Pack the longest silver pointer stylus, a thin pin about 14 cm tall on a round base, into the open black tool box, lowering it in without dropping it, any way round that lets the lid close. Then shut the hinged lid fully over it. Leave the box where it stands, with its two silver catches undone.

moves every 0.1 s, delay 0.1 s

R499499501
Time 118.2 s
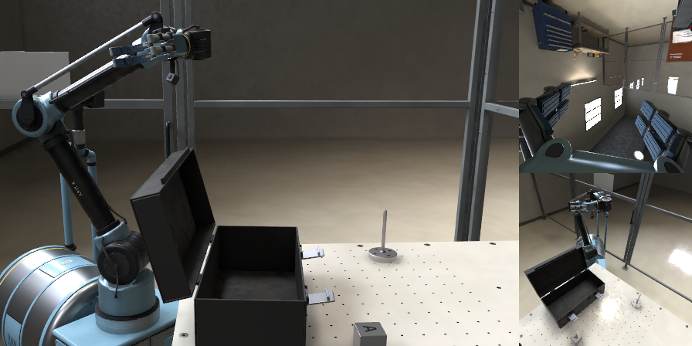C513 R423507582447507416581476447120

R505503503501500498500
R515509504503501494494
R527516505505503489500
R536522506506504485495
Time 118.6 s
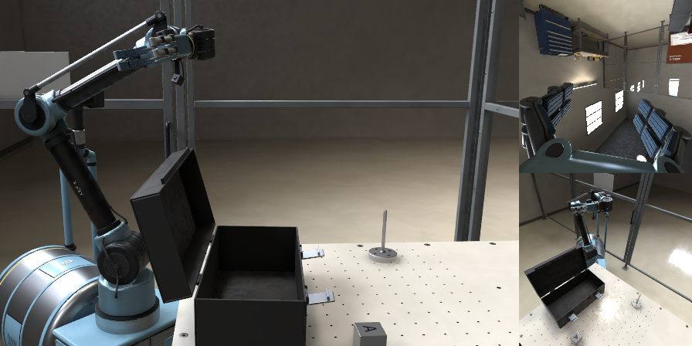C513 R427510583446512417579473445114

R541525506507504483500
R543526506508504483496
R543527506509503483500
R543526507509503482496
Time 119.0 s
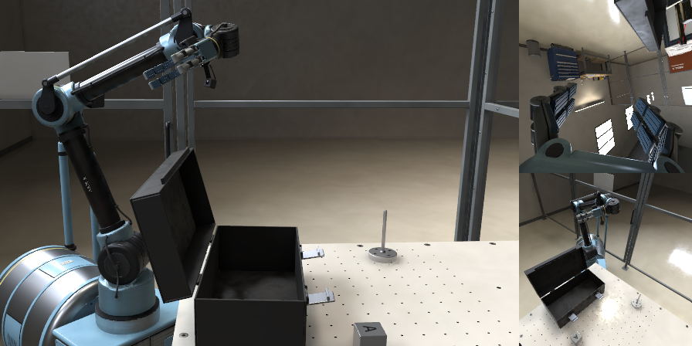C513 R445521585446533422568462437105

R542526507508504482500
R543526507508504482497
R543526506508503482500
R543526506509503482496
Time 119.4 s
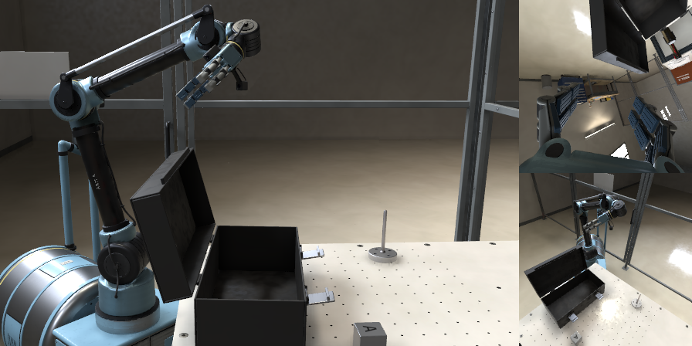C513 R463532587453554430554454429098

R543526506509503482500
R543525506508503482496
R543525506508503482500
R543526507508503482496
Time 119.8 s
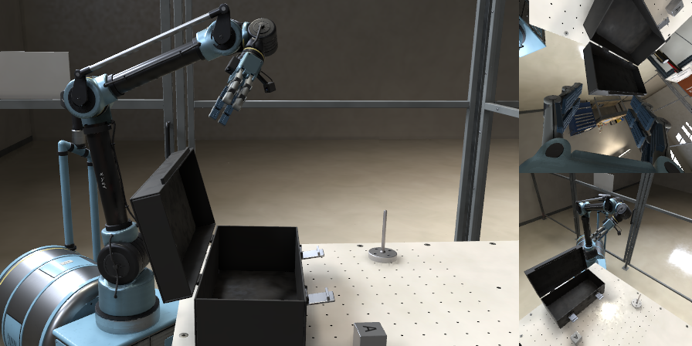C513 R481543589465571439538451421090

R543526507508503482500
R543525506508503482496
R543525506508503482500
R543525506508503482497
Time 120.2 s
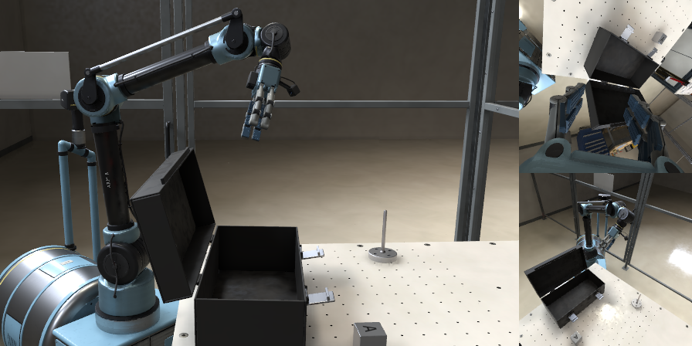C513 R500555592482584449521453414082

R543525506508503482500
R543525506508503482496
R544525506508503482500
R544525506508504482496
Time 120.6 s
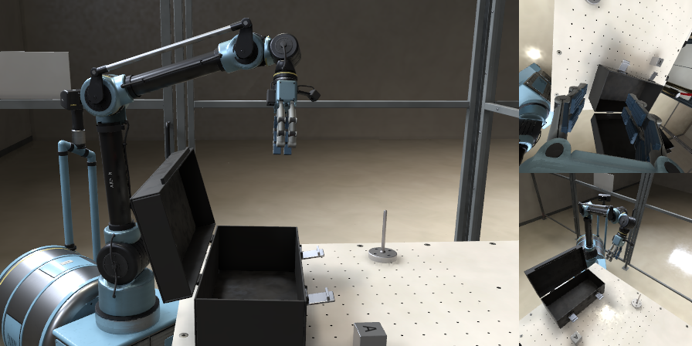C513 R518566594501592460506460409074

R543524506508504482500
R543524506508503482496
R543524506507503481500
R543524506507503481496
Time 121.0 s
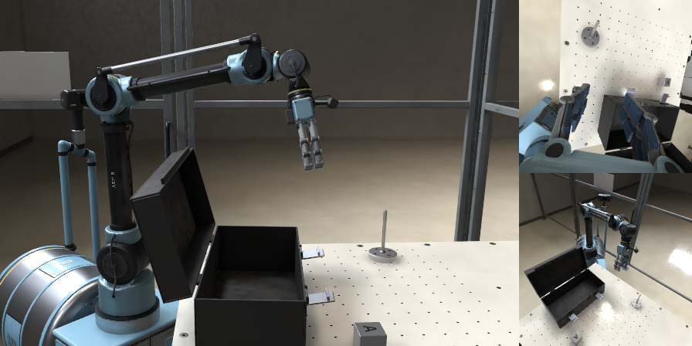C513 R537577596522593470491471405066

R543524506508503482500
R543524505508503482497
R543524505507503482500
R543524505507503482500
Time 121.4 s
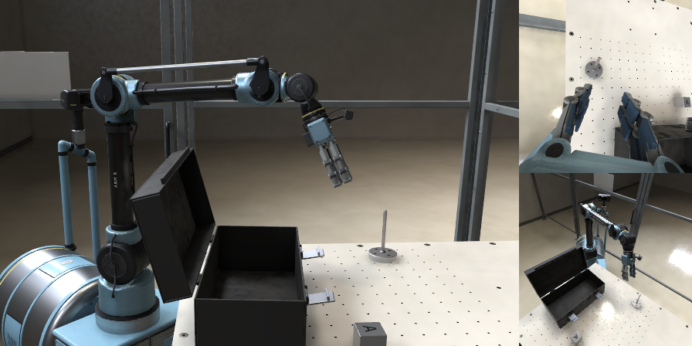C513 R556588599543588478481486403059

R538521505507503484500
R529516504505502487500
R518510503503501491500
R507504502501500496497
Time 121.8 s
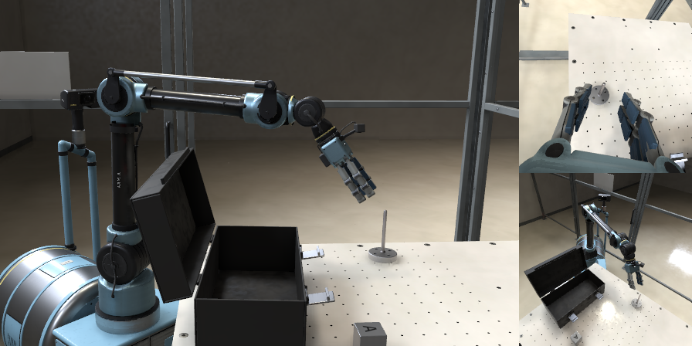C513 R571596600559579484475499403058

R500499502500500499500
hold
hold
hold
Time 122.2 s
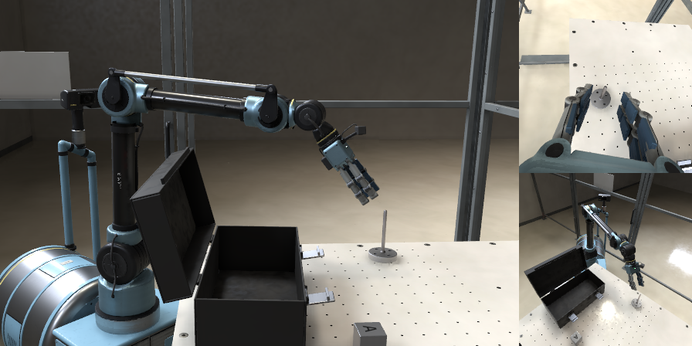C513 R572597600561578484475500403055

hold
hold
R498498501
hold
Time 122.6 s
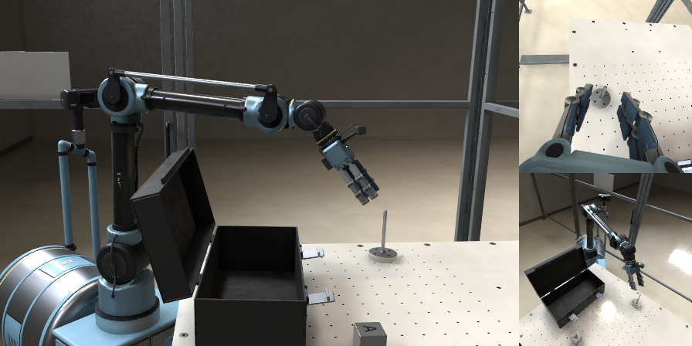C513 R572597600561578484475500403056

hold
R499498501
hold
R499499501500500500497
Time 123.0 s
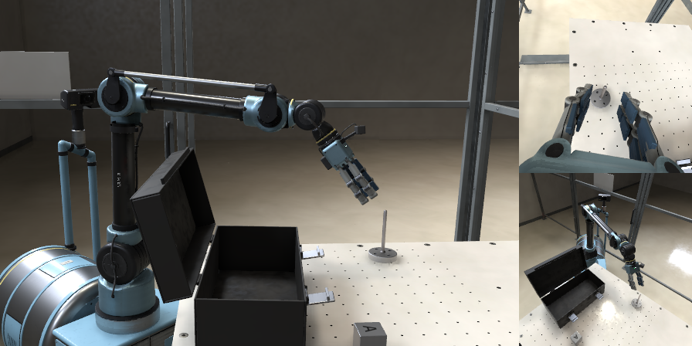C513 R571597600561578484475500403055

R504507500
R512518499500500500494
R520528497
R524533496500500500496
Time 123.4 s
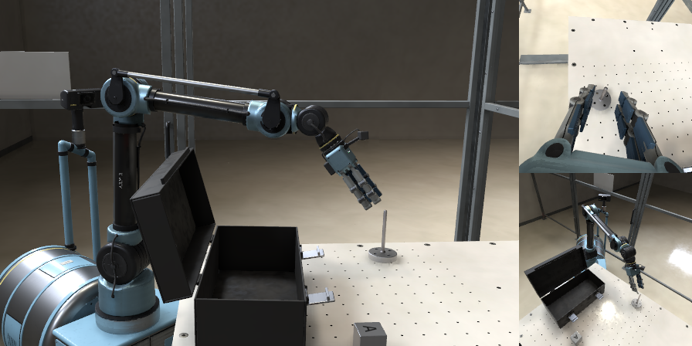C513 R575602600561578484475500403047

R522531495
R517524496500500500494
R511514498
R507508499
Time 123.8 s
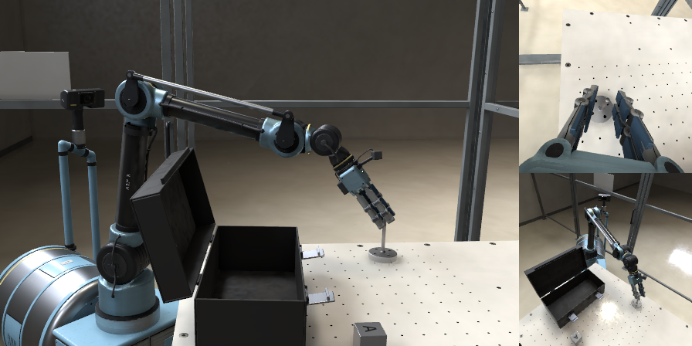C513 R583614598561578484475500403036

hold
hold
R499498501500500500464
hold
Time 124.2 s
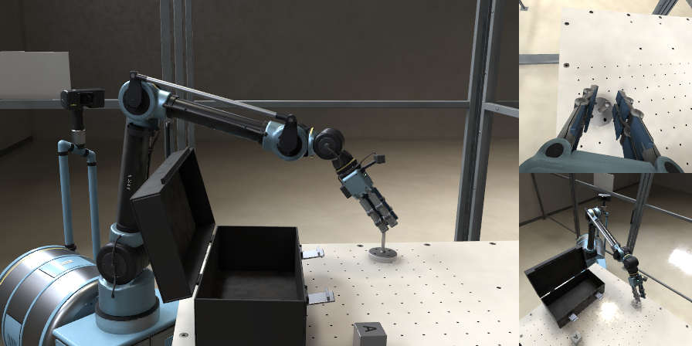C513 R585615598561578484475500403033

hold
R499499501
hold
hold
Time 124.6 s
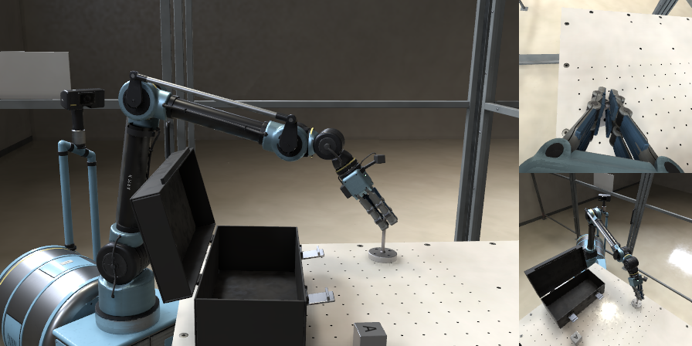C513 R585615597561578484475500403008

R499489501500503500500
R499477501500506500500
R498460501500511500500
R496449499499514499500
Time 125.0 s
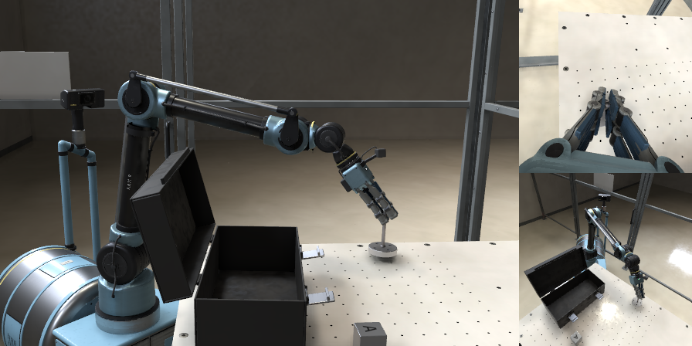C513 R585610597559578481469500405008

R491444497499517499500
R486446493500518499500
R479453489500519499500
R473461485500519499500
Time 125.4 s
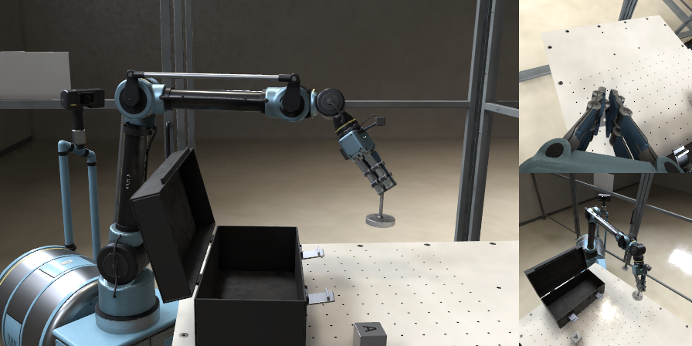C513 R581588595553578467447500415008

R465470482500519499500
R458477478500519500500
R453485475499519500500
R451493473499518500500
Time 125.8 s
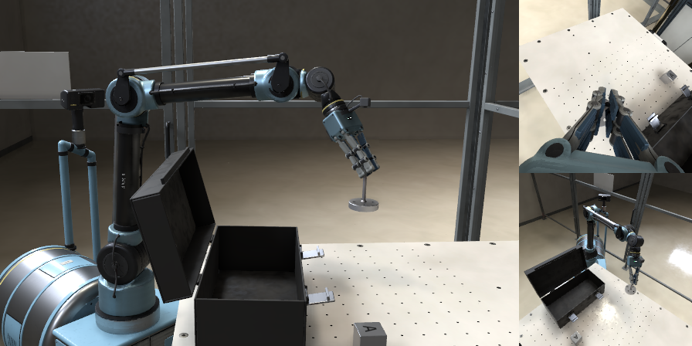C513 R566577587543578454426500433008

R449498472500517500500
R449499473500516500500
R449499473500516500500
R449500473500516501500
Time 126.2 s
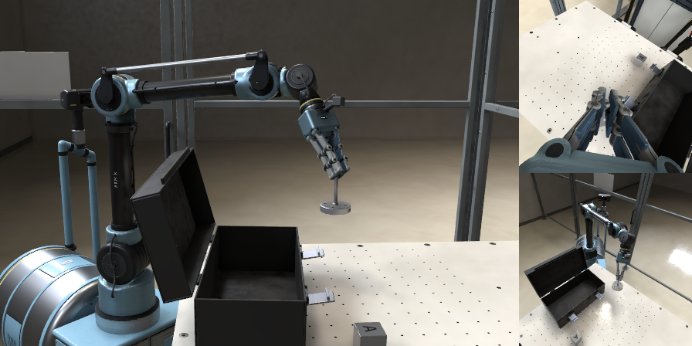C513 R546576575531577445412501452008

R449500473500516501500
R449500473500516501500
R449500474500516500500
R449500473500516500500
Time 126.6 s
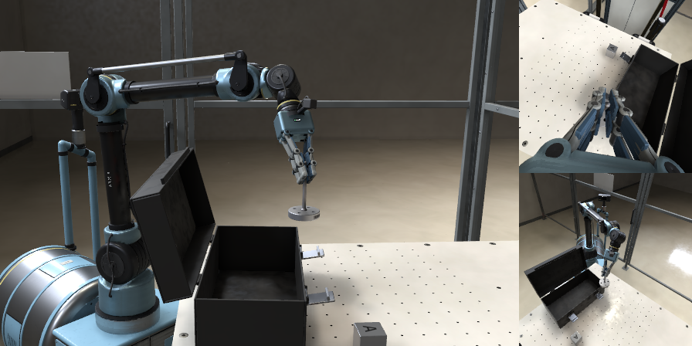C513 R525576563518578440404501472008

R448500473499516501500
R450502474500516501500
R455513477500515500500
R463524481500512500500
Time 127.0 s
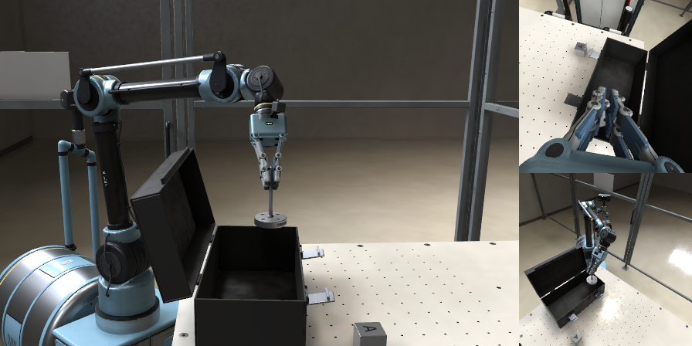C513 R505577552504578438400501494008

R477530488499507501500
R489528496500503501500
R497518500
hold
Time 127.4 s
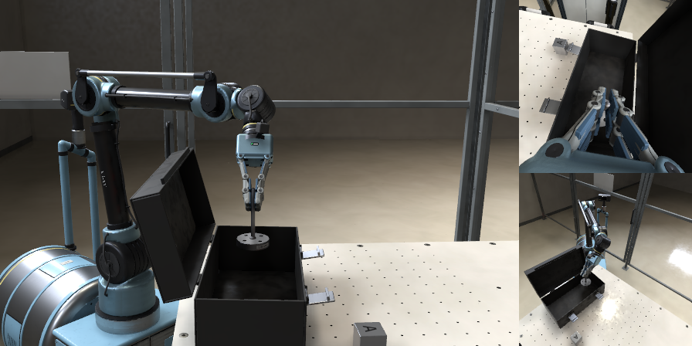C513 R497589547498577437400500503008

hold
hold
R499514501
R499529501
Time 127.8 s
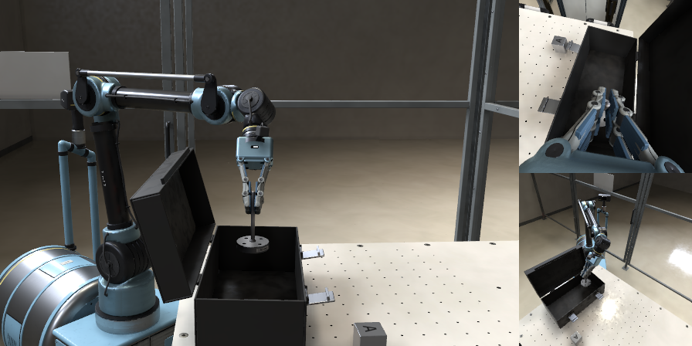C513 R497590547498578437400500503008

R499541501
R499542502
R499537502
R499528502
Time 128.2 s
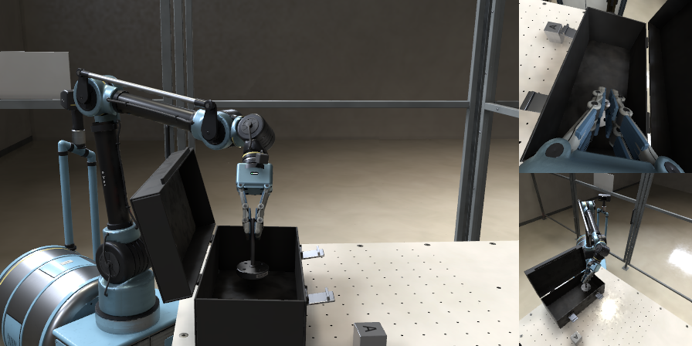C513 R497607547498577437400500503008

R500517501
R500509501
R499504501
R499502501
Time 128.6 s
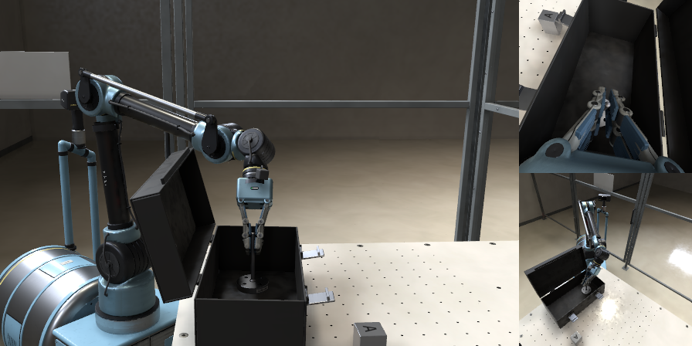C513 R497614547498578437400500503008

hold
hold
R499502501500500500525
hold
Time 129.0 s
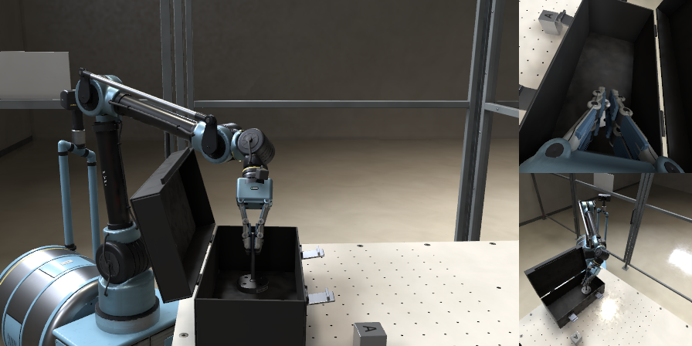C513 R497614547498577437400500503008

hold
hold
hold
hold
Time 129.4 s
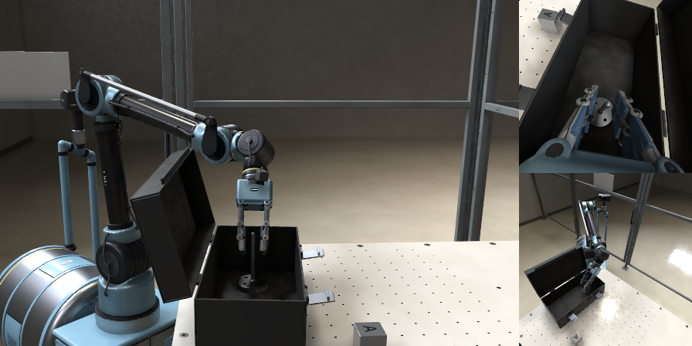C513 R497615547498578437400500503034

hold
hold
R499487504
R499474506
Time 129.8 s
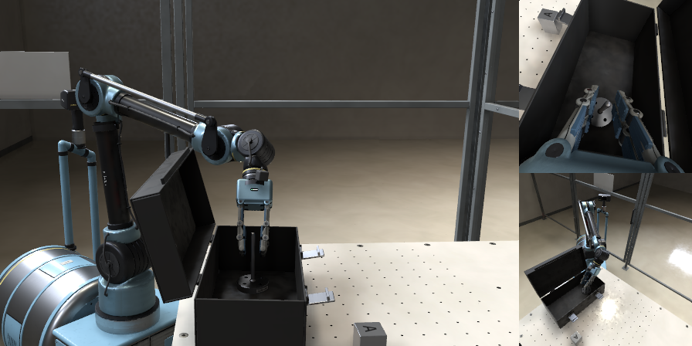C513 R497615547498578437400500503034

R497459508500500499500
R495451506500500498500
R490446502500499494500
R487446497501499491500
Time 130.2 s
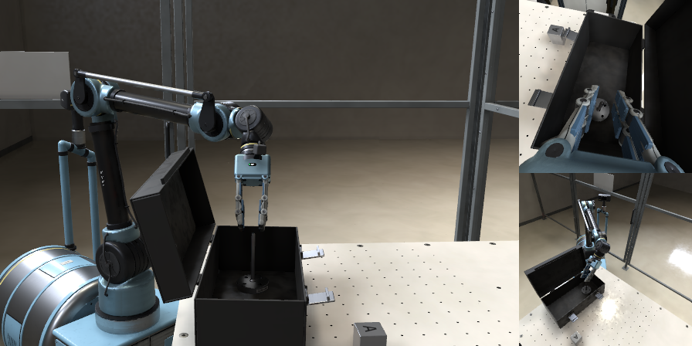C513 R496598550500578437400502503034

R483446494500499490500
R484447493500499490500
R482447493500499489500
R482448492500499489500
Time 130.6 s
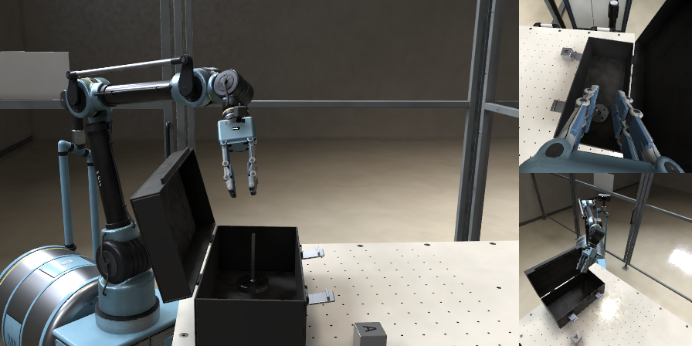C513 R490576547511578439401516502034

R481448492500499489500
R479449491500499489500
R473451491499500488500
R468456490499500487500
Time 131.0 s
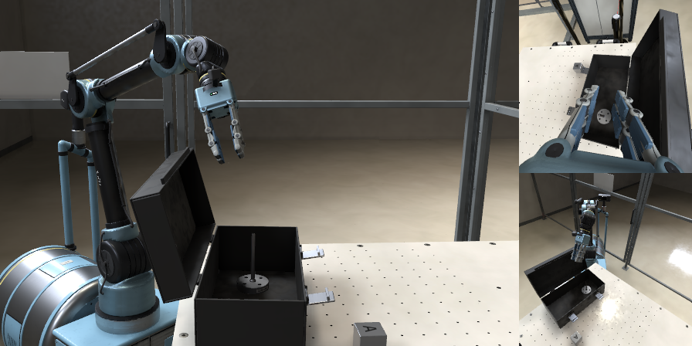C513 R482555543525577440405531501034

R462466490500499486500
R457475490500499485500
R455485491500499486500
R455493491500499487500
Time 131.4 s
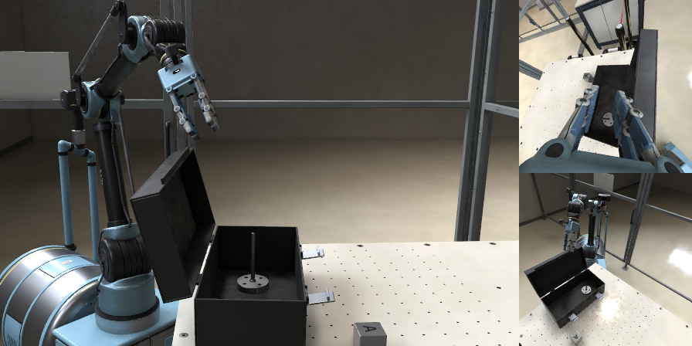C513 R467543539540571442413550500034

R456500491500500488500
R456505492500500489500
R457509493501500489500
R458514493501500488500
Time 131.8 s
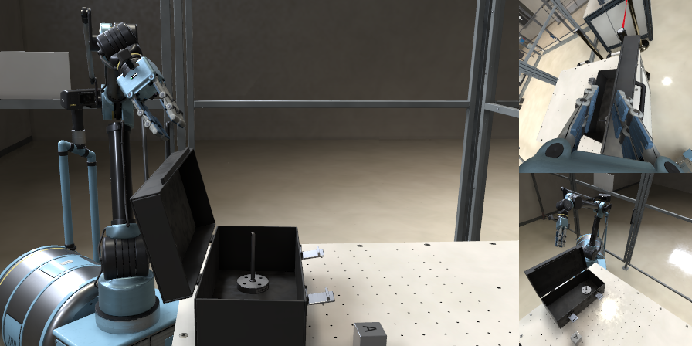C513 R449543536553563443423564499034

R461520493501499488500
R464528494501499487500
R469537494502499485500
R478546495502499484500
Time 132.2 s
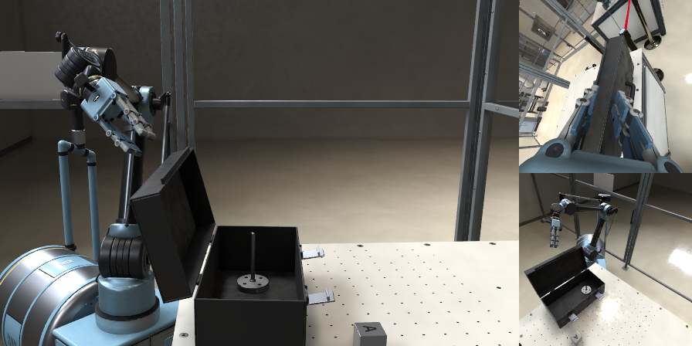C513 R434553533565552444437578499034

R489551496502499485500
R498553498502499487500
R505553499502499488500
R508549501502499490500
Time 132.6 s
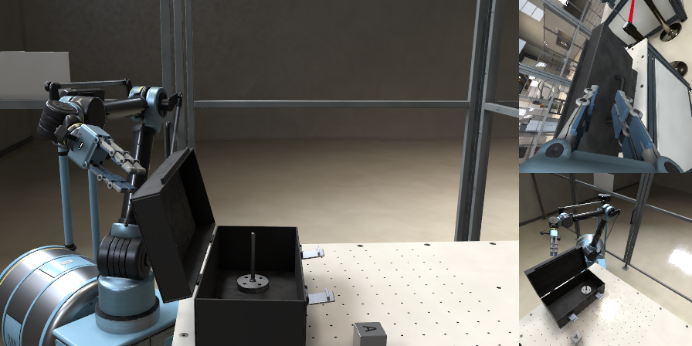C513 R430574531576537447456590500034

R508539501501499492500
R505525501501500495500
R501512501501500498500
hold
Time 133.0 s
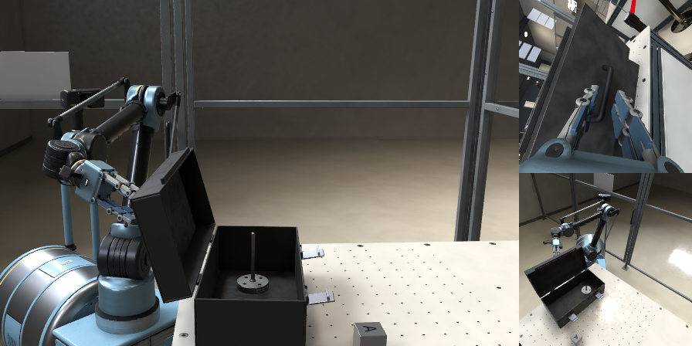C513 R434589531580529447466594501034

hold
hold
R507500494
R516502487
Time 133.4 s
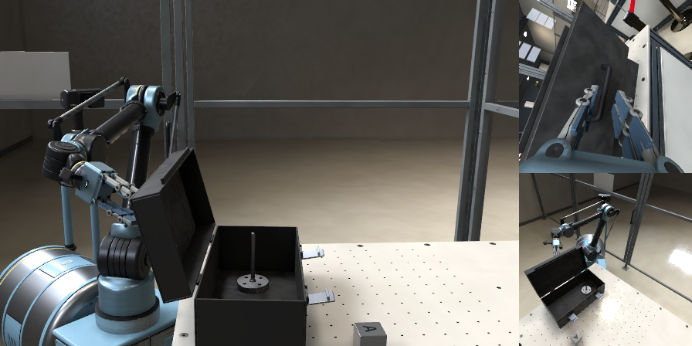C513 R434589531580530448466594501034

R519503485
R516504489500500500495
R511502494500500501500
R506500497
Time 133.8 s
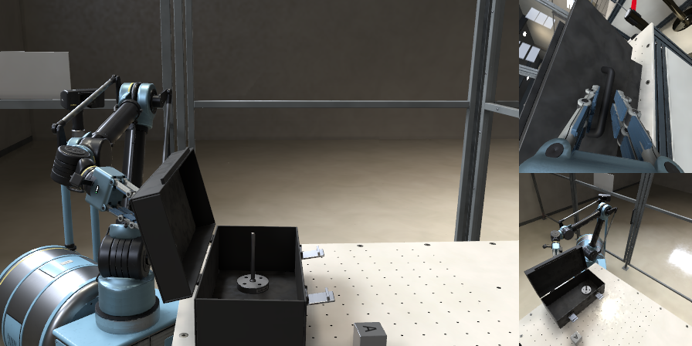C513 R442591525580530448466594501028

R501499499500500501500
hold
hold
R498499501500500500484
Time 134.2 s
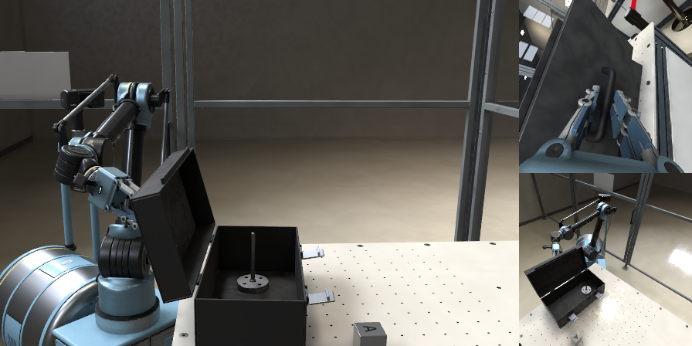C513 R443591525580531448464593501029

hold
hold
R499498501
hold
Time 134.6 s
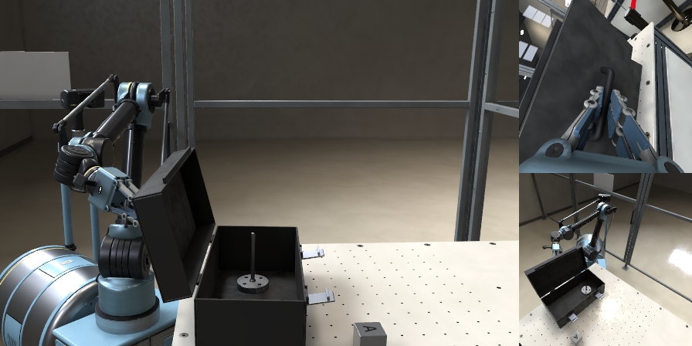C513 R443591525580531448464593501016

R499498501500500500496
hold
hold
R503493501500500504500
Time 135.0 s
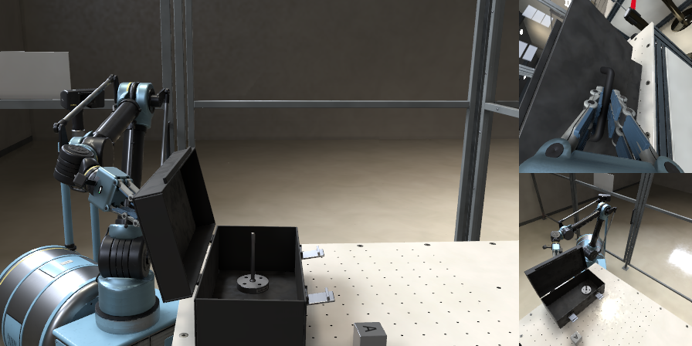C513 R443591525579531448464593501016

R507488501500500508500
R513483501500500513500
R518480500501500516500
R522480501501499518500
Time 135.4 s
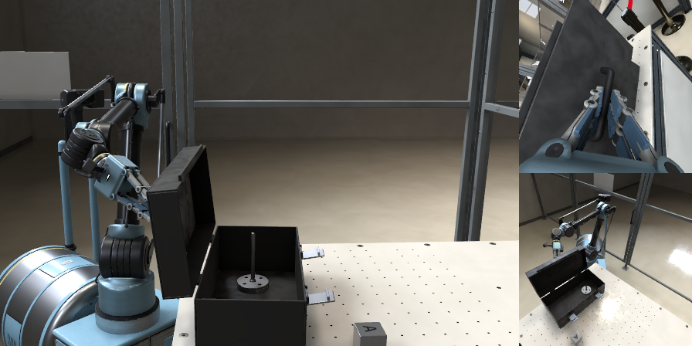C513 R447586525574543448451587502016

R523482501500499517500
R524484501500499517500
R526486501500499517507
R527488501501499517505
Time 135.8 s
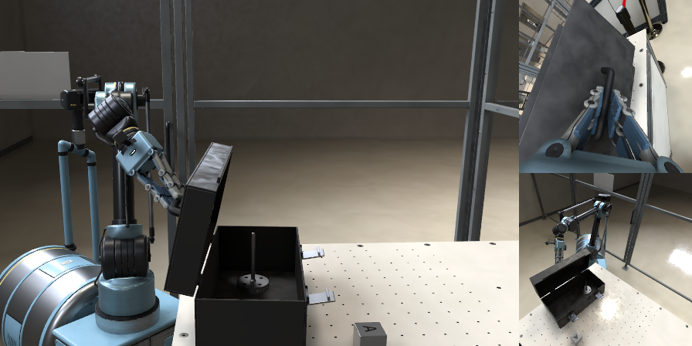C513 R457579524560561448429571502016

R527491501501500517500
R528494500501500518500
R529496500500499518500
R529499500501499518500
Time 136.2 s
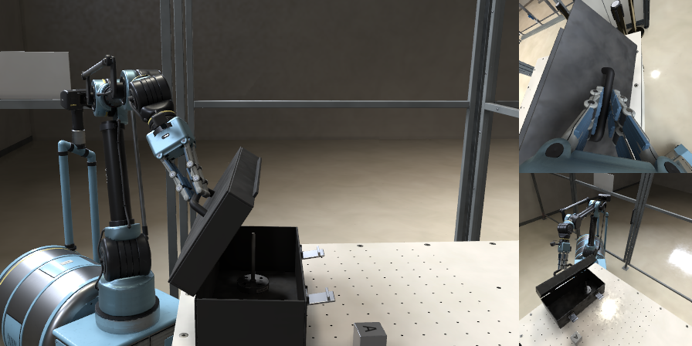C513 R468576524541575449413549503016

R528502500501500517507
R528504500501500517505
R527507500501499518500
R526509500501499518500
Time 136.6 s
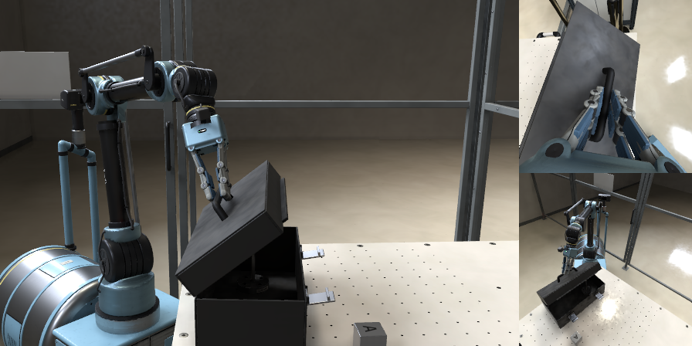C513 R480577524521584449403525503016

R525512500501500518500
R524514500501500518507
R522516499501500518505
R518515500501500516507
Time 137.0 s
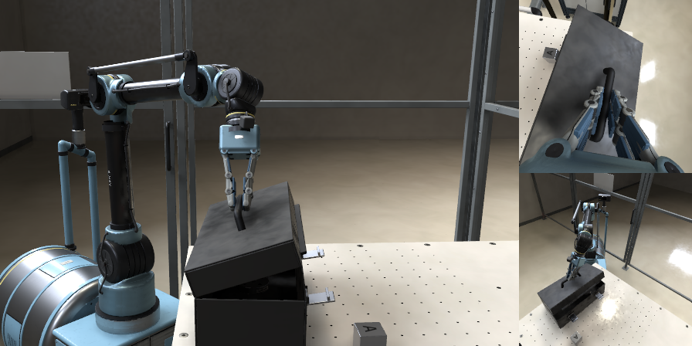C513 R491582524498586450400499502016

R514514500501500513505
R510511500500500510500
R506508500500500507500
R502503500500500504500
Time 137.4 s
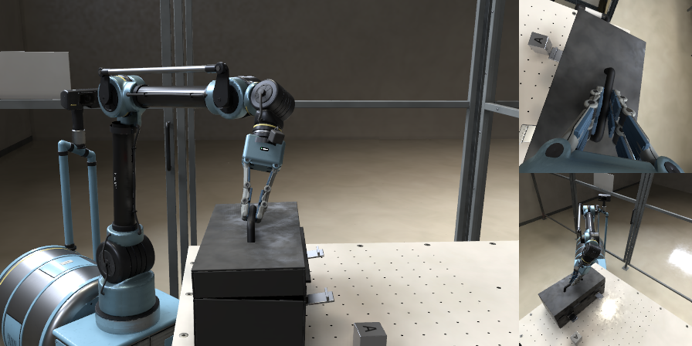C513 R498587524482585450402481502016

hold
hold
hold
hold
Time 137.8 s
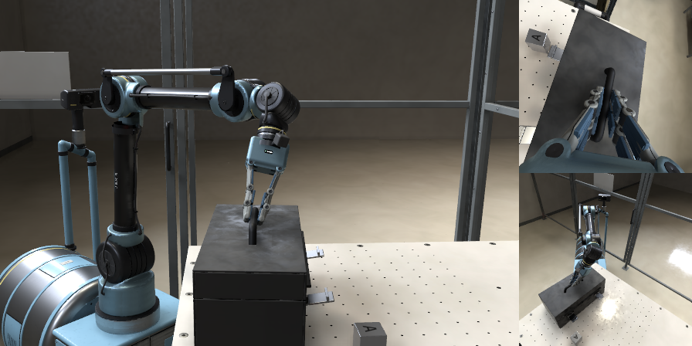C513 R498588524481585450402479502016

R497499500500501500522
hold
R498499500500500500500
hold
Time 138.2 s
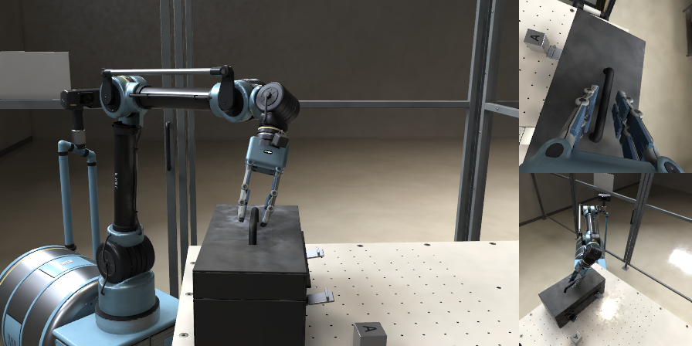C513 R498588523480585451402479503038

R500494504500498499504
R502485509499495498500
R505473515498490497512
R508463519498486495500
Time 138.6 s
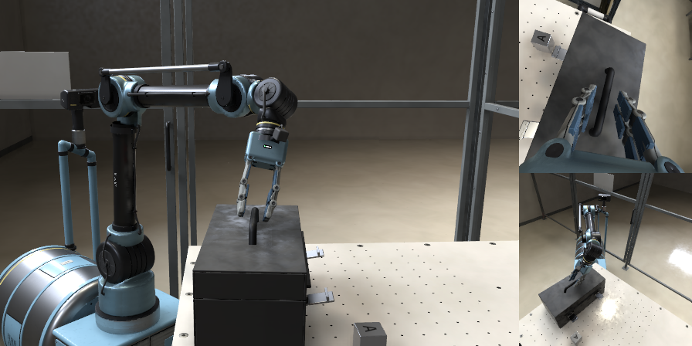C513 R499584525484585449402481498045

R509457522498484494518
R508455522498483494500
R507459520498485494515
R505466516498488495500
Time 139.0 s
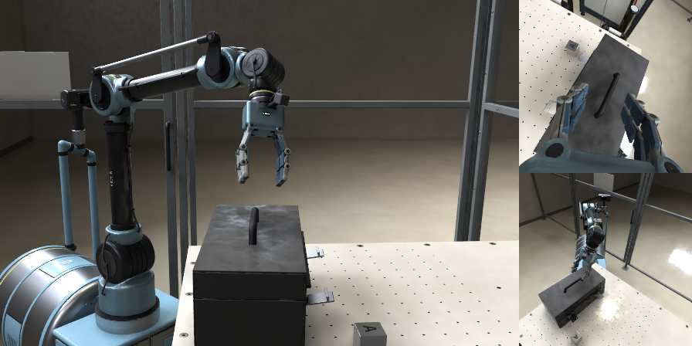C513 R503567534503584446404487476073

R504478511498492496500
R502489505499496498500
hold
hold
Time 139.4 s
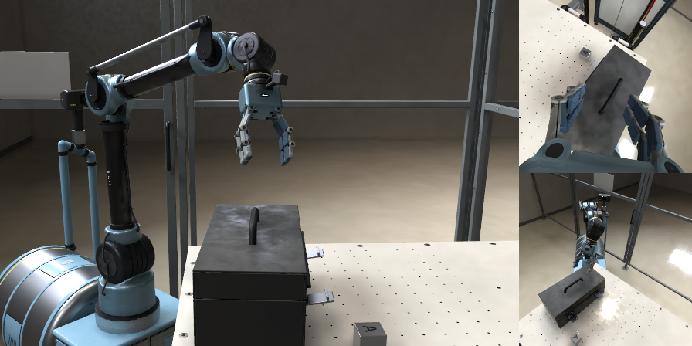C513 R504560537511583445406491467080

hold
hold
hold
R499499501
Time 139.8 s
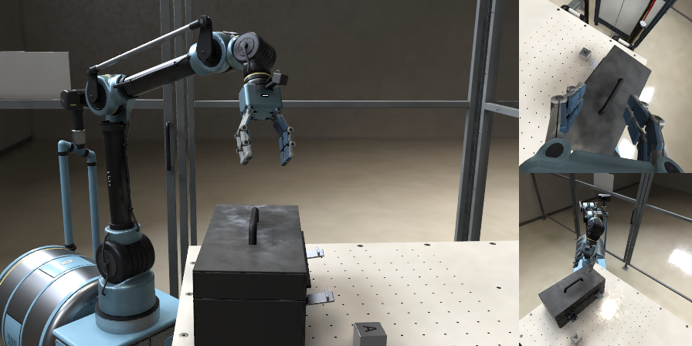C513 R504560537511583445406491467080

hold
hold
hold
hold
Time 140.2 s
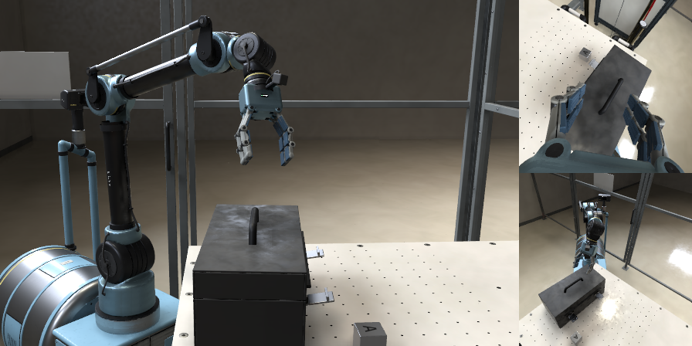C513 R504560537511583445406491467080

hold
hold
hold
hold
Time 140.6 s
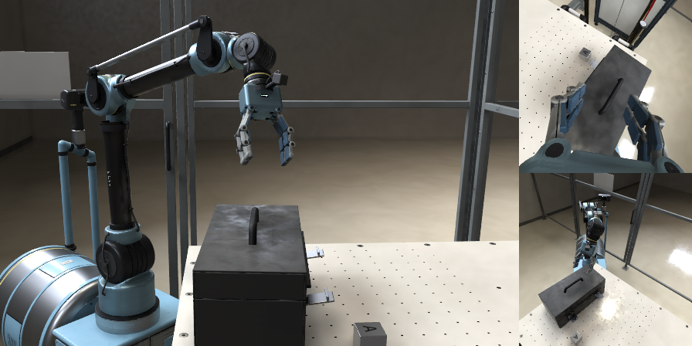C513 R504560537511583445406491467080

hold
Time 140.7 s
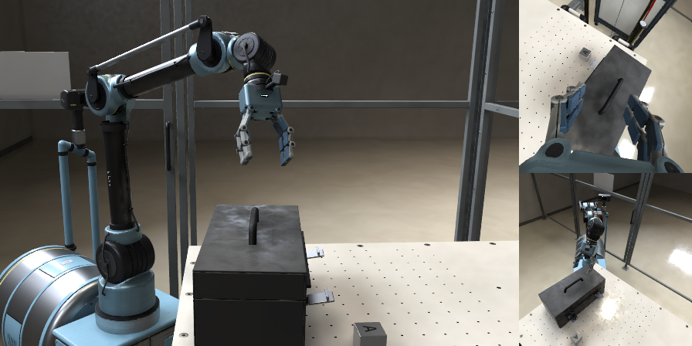C513 R504560537511583445406491467080

hold
hold
hold
hold
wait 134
done
